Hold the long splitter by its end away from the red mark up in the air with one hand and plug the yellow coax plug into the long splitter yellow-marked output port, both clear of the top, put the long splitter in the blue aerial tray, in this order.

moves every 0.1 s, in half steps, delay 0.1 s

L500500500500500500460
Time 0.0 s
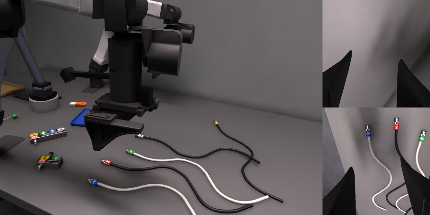C524 R477561340500600500520500598075 L500561467500600499520501598075

L509502492499506496460
L524506479498516489460
L545512463495528482479
L562516449492538474500
L574518441492546469500
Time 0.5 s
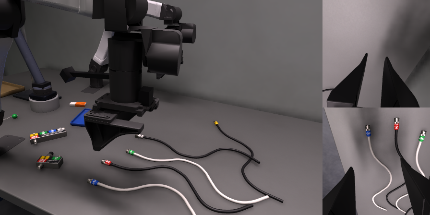C524 R477561340500600500520500598075 L507563461510599496535501594028

L582520436491548468500
L585520433492550467500
L587518432492550467500
L584518432491550468500
L582522429491550468500
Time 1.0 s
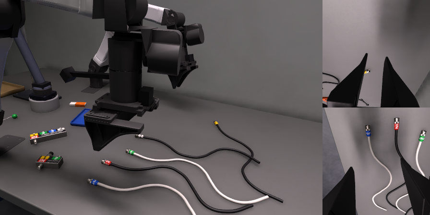C524 R477561340500600500520500598075 L526567446531593481567493574028

L579522428491550468500
L579520428489550466500
L579520428489550466500
L582520429489550466500
L578524433492544469500
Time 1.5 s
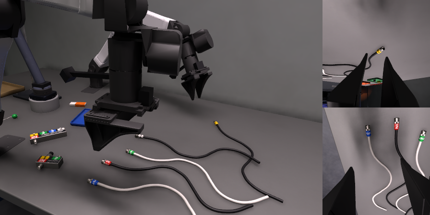C524 R477561340500600500520500598075 L543572432542582462586479547028

L572528435493536476500
L563532446496526483500
L549530458
L530524473
hold
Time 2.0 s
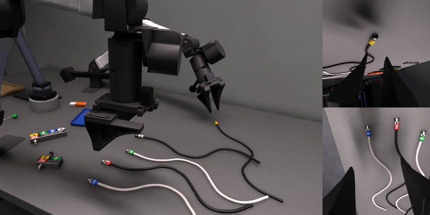C524 R477561340500600500520500598075 L558578419544574449590467529028

hold
hold
L498506497
L499514488
L501524480
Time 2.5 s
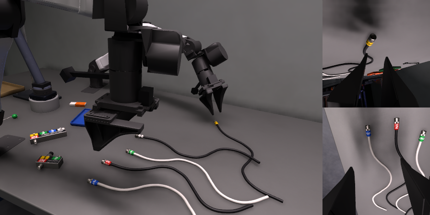C524 R477561340500600500520500598075 L558579418544574449590467529028

L502532477500500500500
L501534480
L503530486
L504528495
L503524498500500500500
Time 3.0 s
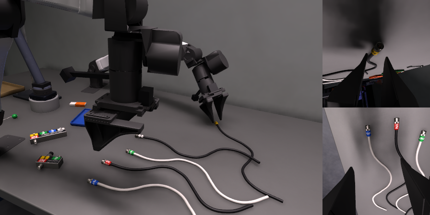C524 R477561340500600500520500598075 L559585414543574449590467529028

L503524498
L503518501
hold
hold
L502516499500500500472
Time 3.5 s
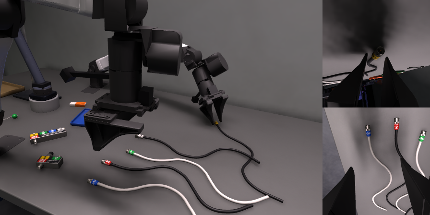C524 R477561340500600500520500598075 L559587414543574449590467529028

hold
hold
hold
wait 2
R488502511500494500468 L497498509
R476506521500488500500 L489484519499496503500
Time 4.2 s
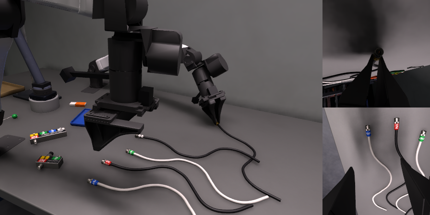C524 R477561340500600500520500598075 L559587414544574448590467529010

R462508533500482500500 L470478527499484506500
R454508543500478500500 L457474533496468508500
R446510548499474498500 L449478536492454510500
R440514554499470498500 L443486538491448511500
R435514558499468498500 L436490533491446511500
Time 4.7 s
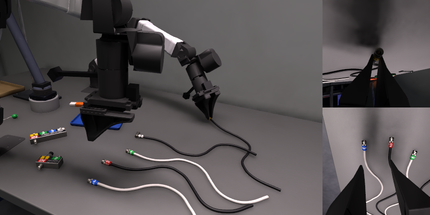C524 R467563349500600500504500600043 L551584421549576456584474548010

R433514559500468500500 L430492532491446511500
R435514558500468500500 L422492530488446511500
R438514558500468500500 L415494528488446511500
R436514559499468498500 L407496523487446509500
R435514558499468498500 L407498519486446507500
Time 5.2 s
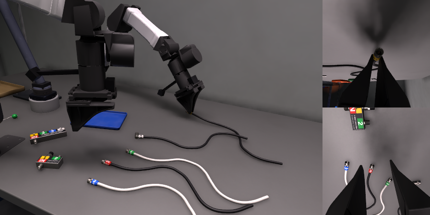C524 R453566361500600501481499598043 L534583427555578471561485578010

R435514558500468500500 L403498514484448506500
R437512557500470500500 L403498509484452506500
R435512558500470500500 L406500507486454504500
R437514557499472498500 L413504507488458503500
R444520549499476498500 L430512506492470503500
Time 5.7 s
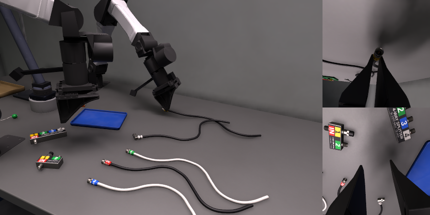C524 R438569375500600501457499590043 L512583430559579486527498596010

R454526540499480498500 L446518505495482503500
R472530523500488500500 L461520502498488501500
R489528509 L472518502500492500500
R498518504 L484512501
hold
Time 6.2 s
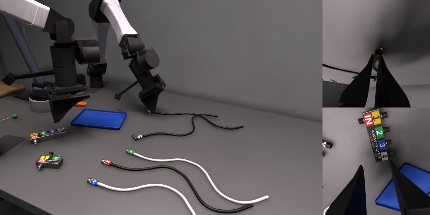C524 R429575383500600500444500583043 L500586431561579492511502599010

hold
hold
R531502503501504494485
R562502507503506491500
R595500513508508483500
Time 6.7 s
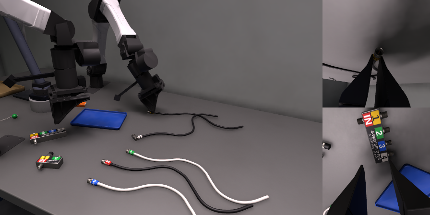C524 R432576383501600501446500584028 L500587431562578493510501599010

R617500513511508481500
R633500515512510478500
R635500516510510479500
R638500516510510479500
R635502516510510479500
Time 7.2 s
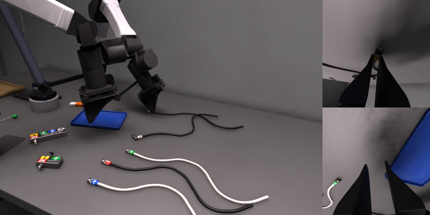C524 R456575386515599507452501588028 L500587431562578493510501599010

R633502515512510478500
R634502514512510478500
R634500514512510478500
R635500511512510478500
R632502511510510479500
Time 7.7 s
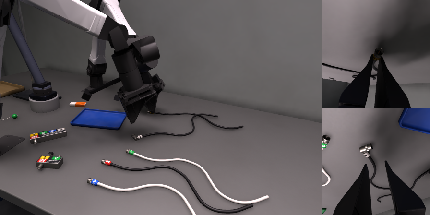C524 R490576390535593514461501592028 L500587431562578493510501599010

R628506511509508482500
R617512513508506487500
R603516513504504492500
R585520513
R564520510502502499500
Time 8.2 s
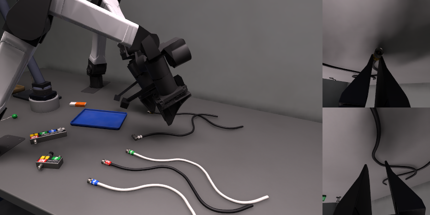C524 R516577392546587517465500594028 L500587431562578493510501599010

R536516507
R514508503
hold
hold
R504518499
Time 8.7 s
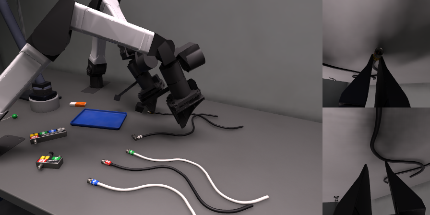C524 R524579394547587517466500594028 L500587431562578492510501599010

R509532499
R512538499
R510536501
R508534502500498500500
R507528500
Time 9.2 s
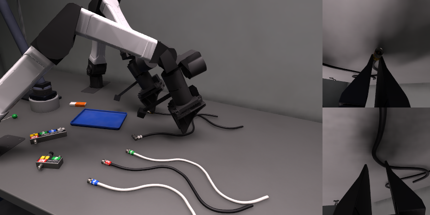C524 R526586394546587517466500594028 L500587431562578492510501599010

R506520501
R503510501
hold
hold
R501506502502500499472
hold
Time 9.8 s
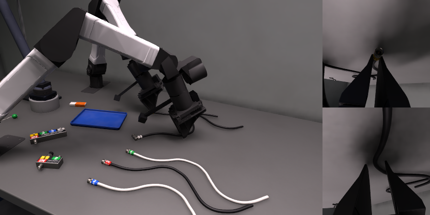C524 R527589394546587517466500594028 L500587431562578492510501599010

hold
hold
hold
R499490498506500494500
R498474494511504488500
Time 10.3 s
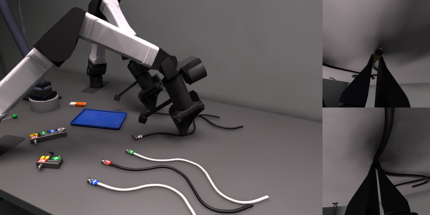C524 R527589394547587517466500594005 L500587431562578492510501599010

R501458483514514481500
R504452471514526478500
R506464455511540483500
R506482443506552491500
R501496437502558496500
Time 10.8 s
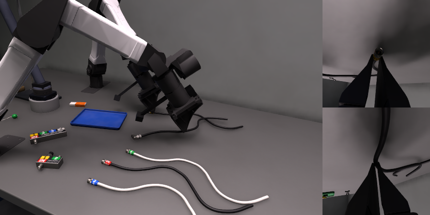C524 R527581387560578514484495599005 L500587431562578492510501599010

R496500433500562500500
R490504435499562503500
R486510440499558506500
R486518450499548510500
R489526462498536516500
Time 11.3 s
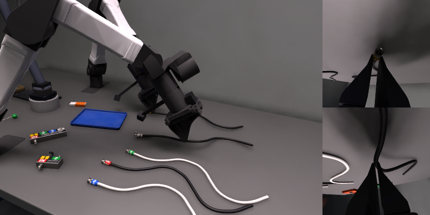C524 R525583374559580488526495596005 L500587431562578492510501599010

R493532476501524519500
R494530484501512519500
R497520492502506513500
R498510497
hold
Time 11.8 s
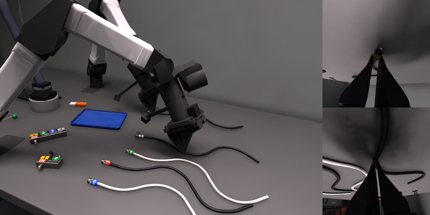C524 R524588368546586479543500590005 L500587431562578492510501599010

hold
R498504501501502502538 L491506501499500506524
hold
hold
hold
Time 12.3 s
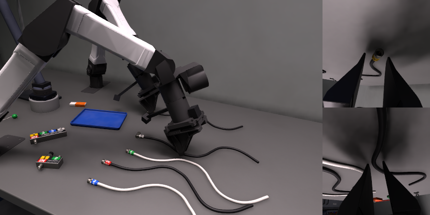C524 R524589368545587479544500590042 L500587430561579492510502599034

hold
hold
R497490502
R493470504
R475456509501494504500 L494500502
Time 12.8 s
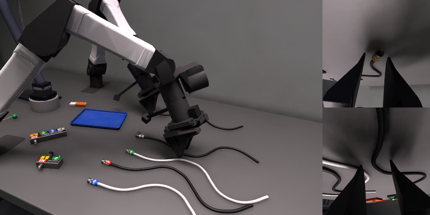C524 R523588369545587479544500590043 L500587430561579492510502599034

R443450516499482510500 L492494503
R411458518498470516500 L494486502
R385472519499462520500 L497478499499500506500
R374480517499458524500 L499476498501500512500
R366484519501454526500 L499480498502500521500
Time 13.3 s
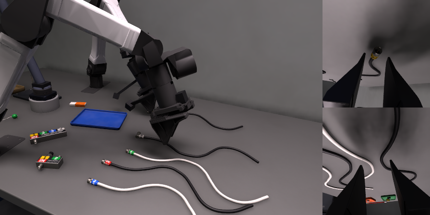C524 R510579372541590485529503596043 L499585431559580493510502599034

R365486520499452524500 L500486500503500527500
R364484519499452524500 L498494501504500531500
R367484517498454526500 L498496501504500531500
R367486517498456526500 L498498501504500531500
R367486517498456526500 L500498500506502530500
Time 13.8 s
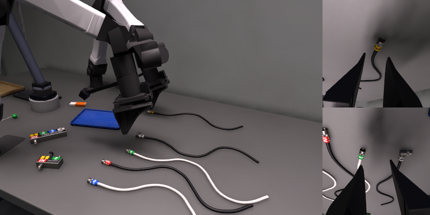C524 R476575376524597497488506599043 L499581431541591494510502599034

R367486517499454524500 L498498501506502530500
R369486515499454524500 L498496501504502531500
R371488516499456524500 L498496501504502531500
R379494516498462523500 L498498501506502530500
R390504515499470517500 L498498501504502528500
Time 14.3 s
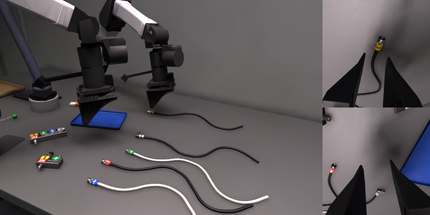C524 R446572380505600501453501588043 L500581430518598497511501599034

R405512513499480510500 L498498501503500527500
R426516511 L498498501503500522500
R451514506499498503500 L499500503503500515500
R474508505 L498500501
L498500501
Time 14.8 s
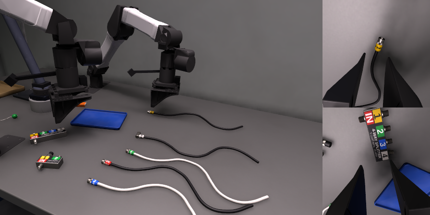C524 R428575383498600500443499582043 L499580431502600499511500599034

hold
hold
R498522504502500499500 L497518502499510503500
R497542507501498497500 L495534503498518501500
R498550508 L498544504500520500500
R500546507499500498500 L499542503500514500500
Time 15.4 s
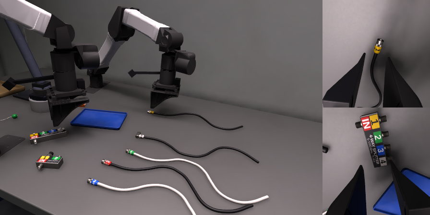C524 R428580384499600501443499582043 L499584431501600499517501598034

R501540504499500498500 L501536502
R501534502 L500532500
R500522500 L500522500
hold
hold
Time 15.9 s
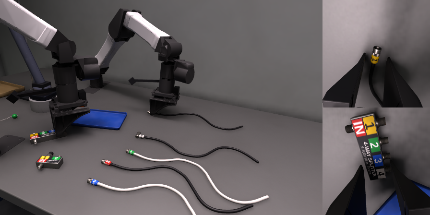C524 R427587384499600500442499582043 L499590431501600499521501598034

hold
L497504499
L496500498500500500500
L495500496
L494502494
L494506494
L492510496
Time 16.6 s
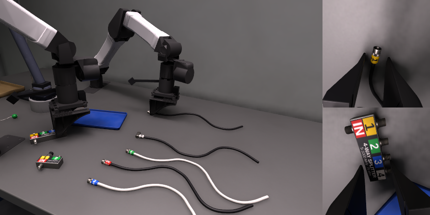C524 R427587384499600500442499582043 L499589431502600500522500598034

hold
hold
L492504496
L489500495
L488500493
L487502492
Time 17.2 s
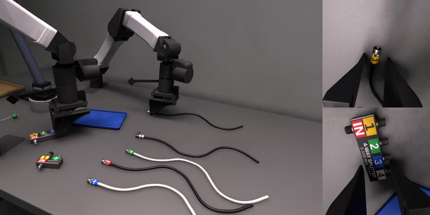C524 R427587384499600500442499582043 L499589431503600500522499598034

L487506492
L486508493
L486508493
hold
hold
R503502501500502500460 L486508493497498507465
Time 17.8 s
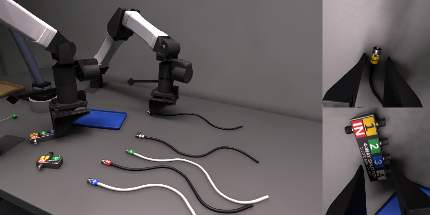C524 R427587384499600500442499582043 L499590431504600500522499597034

R503502501500502500460
R503500501499500498460 L486508490496496508500
hold
hold
hold
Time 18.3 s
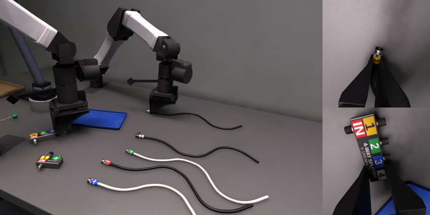C524 R427587384499600500442499582029 L498590431502600500522499598011

hold
hold
R502488499
R504472499500502500500
R510458501501510502500
R518452502501518504500
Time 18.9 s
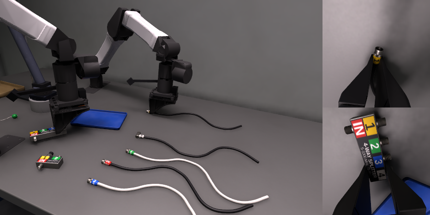C524 R428583384499600501444499583029 L498590431502600500522499598011

R527460504501530509500
R533474507503538512500
R536484507506544516500
R539490508506544516500
R539492508506546516500
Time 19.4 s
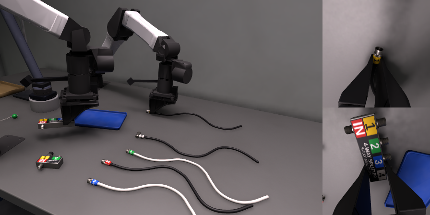C524 R436577386491600505470493595029 L498590431502600500522499598011

R539492508506546516500
R536492507506544516500
R536492507504544517500 L494508492
R537492509505546518500
R540490509507546517500
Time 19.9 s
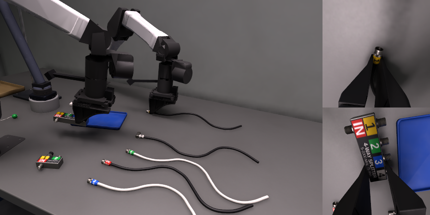C524 R445576387484598512503488599029 L498590431502600500522499598011

R541490511507546517500
R541490511506544516500 L494504492
R539492512506546516500 L494486492
R539492512507546517500 L494464492497496502500
R539492512507546517500 L489442481491484501500
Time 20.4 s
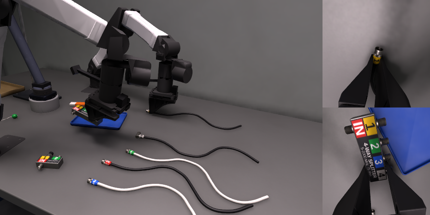C524 R456574390479595524543486589029 L497587430501600500521500598011

R541490511507544517500 L483424468486470500500
R543490510507544517500 L477418455479458497500
R543490510507546517500 L475418447476450497500
R543490510507546517500 L472422444473444496500
R541488511507546517500 L472428444473444496500
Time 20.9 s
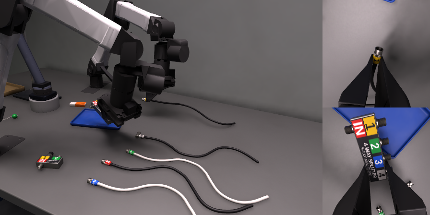C524 R467573392479591535573490568029 L493570421506599485488516598011

R541490511507544514500 L470436448476452497500
R540490509507544514500 L468446452481462496500
R535492510507538514500 L465466461487476499500
R530492509506532513500 L465482473
R519494507504520507500 L476494485
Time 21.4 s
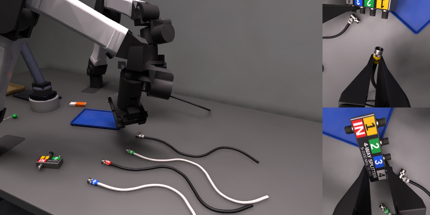C524 R475572393483588545591497542029 L485560411513596475464528589011

hold
hold
hold
L507508496498496494500
L510520493497496492500
L513528491496494491500
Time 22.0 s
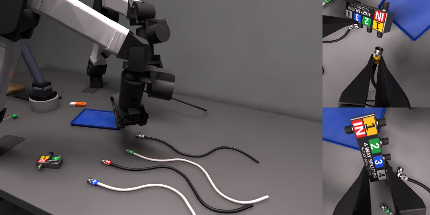C524 R476571393483588545592497539029 L484561410514596475463528589011

L512528492494496492500
L504520492496496493500
L498512494
hold
hold
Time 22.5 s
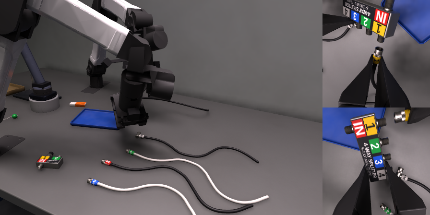C524 R476571393483588545592497539029 L484566409519595474463532587011

hold
L497498495
L491498494
hold
hold
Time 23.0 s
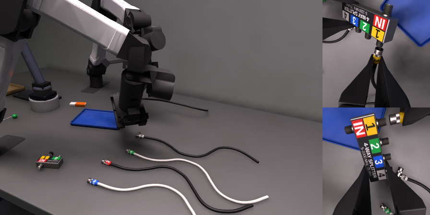C524 R476571393483588545592497539029 L483566408519595474463532587011

hold
L502496496
L503494493
hold
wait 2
L500504500
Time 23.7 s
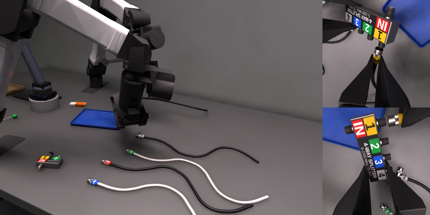C524 R476571393483588545592497539029 L483565407519594473463533587011

L500506500
hold
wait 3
L499500498
hold
L498500497
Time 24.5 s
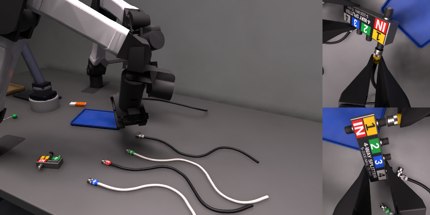C524 R476571393483588545592497539029 L483566407519595473463532587011

L498500497
L498500497
R503494508 L495500496
R507494510506504498500 L489498495498502504500
R517492511508508494500 L478498493496504508500
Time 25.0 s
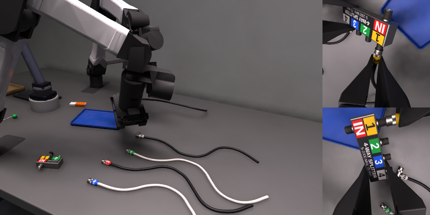C524 R476572393483588544592498539029 L482566407519594474463532587011

R526492514511510491500 L466496489494506513500
R543488517513514484500 L447494482492508520500
R556484523516518480500 L432490478490512528500
R560482522516518480500 L431490479
hold
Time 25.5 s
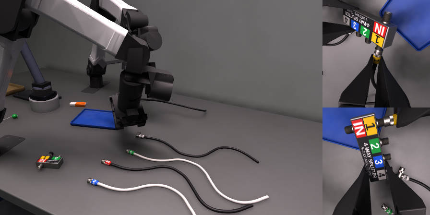C524 R476572393485588546592496538029 L480566406518595473463532587011

R562482524516518480500 L439492481489510527500
hold
hold
R572480529518520476500 L426488479489512534500
R583476531522524471500 L412486477486514540500
R597472534524528467500 L393482473483518547500
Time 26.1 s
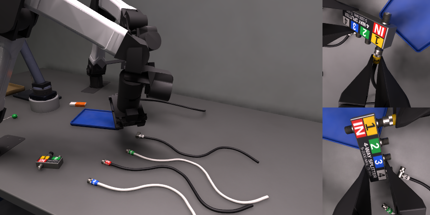C524 R476572393485588545592496539029 L479566406517595473463531587011

R613468540528532462500 L375478468479520555500
R627464543533534459500 L361474465478522560500
R638458545535538455500 L353470463477524566500
R642456547535538455500 L355470467
R644454551537540454500 L358468467476526564500
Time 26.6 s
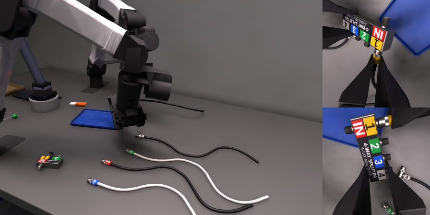C524 R476572393486588545592494539029 L476567405515595472463531587011

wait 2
R647452551
hold
R644452551537540454500 L367468471477524563500
R630458548533536459500 L384472474480522557500
R614464544528532467500 L403476478483518547500
R596470539524528472500 L426480482485516539500
R577478536520524479500 L445486486488512529500
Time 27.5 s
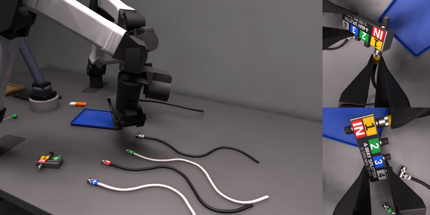C524 R476572393486588545592495540029 L477567405516595472462532587011

R558484529516520487500 L467490493492508520500
R539488522513514494500 L487494499496504512500
R521490517510510501500 L501498504499502506500
R503490512506506506500 L514498507499500498500
R487492506504500509500 L527498511502496492500
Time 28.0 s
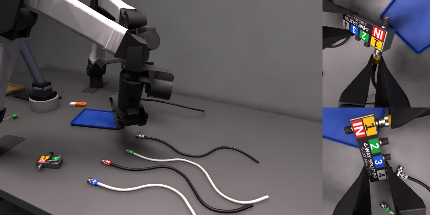C524 R476572393485588545592496539029 L480566406518595473462532587011

R475492502502496513500 L534500511504496488500
R474492501 L533500509504496488500
R474492501 L527500508
R486494504504498507500 L511500502502498496500
R497494507507502503500 L496500498500500500500
R500494507506502501500 L493500497498502501500
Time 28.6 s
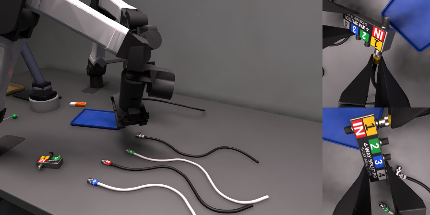C524 R477571393484588545592497539029 L482566407519594473462532587011

R500494507
L499500498500500500500
R500492507506502501500
hold
L500500500500500500519
hold
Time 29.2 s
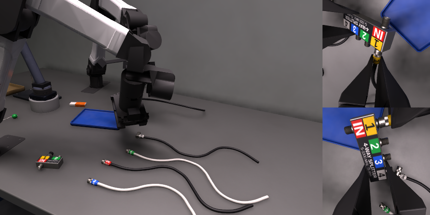C524 R477571393484588545592497538029 L481566407519594473462533587023

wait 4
L500498500
L501484504
L502468513
L508456538504498502500
R498494508503502501500 L519458562505496504500
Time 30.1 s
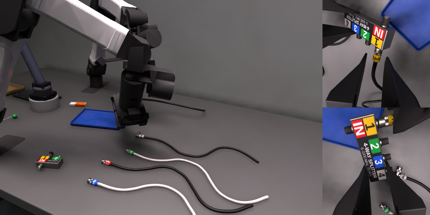C524 R477571393484588545592497538029 L481564407519594473462532587030

R491496516496504498500 L531472583508494504500
R481498522487508494500 L540486593511492505500
R468502531474510491500 L548494600512490507500
R458504538466514489500 L550498601513490508500
R449506543460516486500 L549500599513490508500
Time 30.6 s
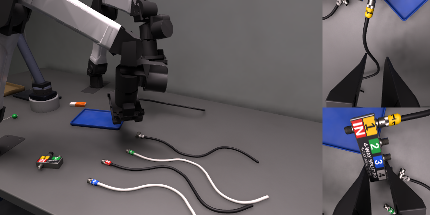C524 R473572397490593535594497535029 L491558428517597482455524586030

R447508543458516484500 L545502597510490508500
R450514540460514486500 L537504581509492506500
R457520536465512487500 L529502562508496504500
R472526526477508491500 L517500537
R487528516488504493500
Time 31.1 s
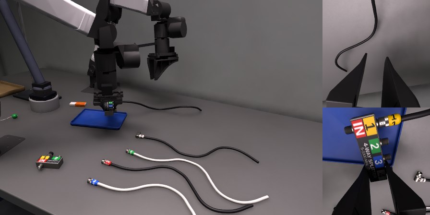C524 R461576406502600504597497525029 L500558446514599490448516584030

R497520507498502497500 L500502507501500502500
L499502503
hold
hold
R499514506503500501500
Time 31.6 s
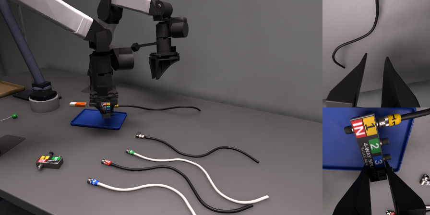C524 R460579407503600501597497524029 L500558448513599490448515584030

R494526506506498501500
R493530507
R494528506504498502500
R499526506
R499522506
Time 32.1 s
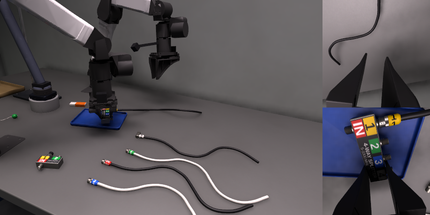C524 R459584408502600502597497525029 L500558448513599490448515584030

R501514504503500501500
hold
hold
hold
R501500502502500499525
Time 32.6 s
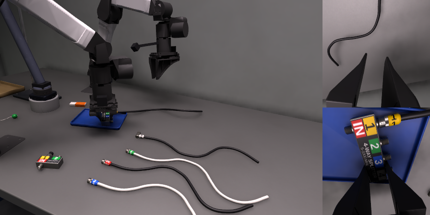C524 R459586408502600503597497525029 L500558448513599490448515584030

R501498502
R502494503
hold
R504494502
R502492503
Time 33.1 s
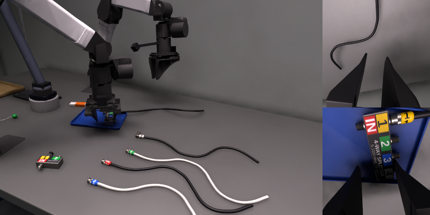C524 R458586408502600503597497525054 L501558448513599490448515584030

R502490503
R501488502
R501486502
R501484502
hold
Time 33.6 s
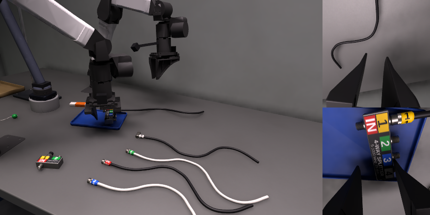C524 R459584408502600503597497525054 L501558448513599490448515584030

hold
hold
R501500502492500498500
R501504502482500495500
R501508502475502495500
R501508502472502494500
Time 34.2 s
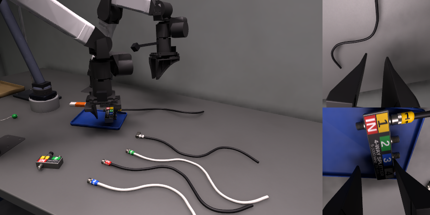C524 R459584408503600498597497525054 L501558448513599490448515584030

R501504502474502493500
R501502502477500494500
R500500500483500497500
R500496500494500499500
R500494500508500502500
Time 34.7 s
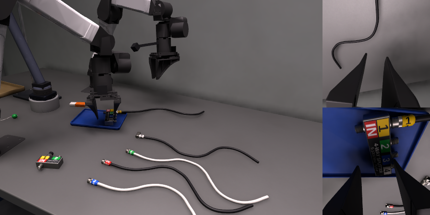C524 R459585408507598479597498526054 L501558448513599490448515584030

R500492500522500504500
R500490500534500508500
R500492500540500509500
R500494500531500506500
hold
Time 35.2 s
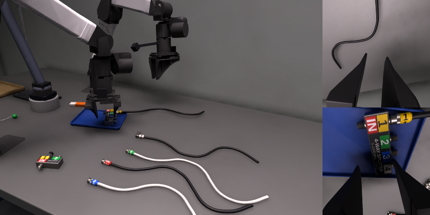C524 R459583408503600497597498525054 L501558448513599490448515584030

hold
R501500502502498499500
hold
R501496502
R498482501
R498464501
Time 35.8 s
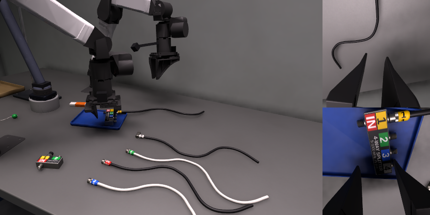C524 R459583408502600503597497525054 L501558448513599490448515584030

R498442494
R493430483
R487432463
R485440445
R488454446
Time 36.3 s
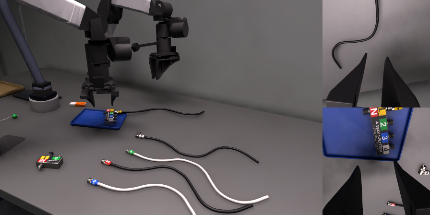C524 R457568402502600503597497525054 L501558448513599490448515584030

R489468459
R493480476
R495490489
hold
hold
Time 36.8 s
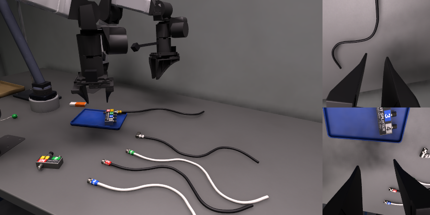C524 R456564396503600503597497525054 L501558448513599490448515584030

hold
hold
hold
hold
hold
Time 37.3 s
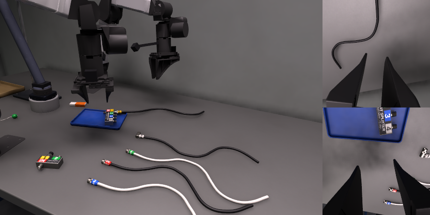C524 R456564396503600503597497525054 L501558448513599490448515584030

hold
hold
hold
hold
hold
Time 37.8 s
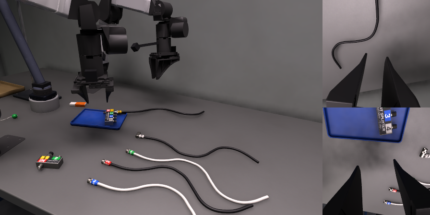C524 R456564396503600503597497525054 L501558448513599490448515584030

done
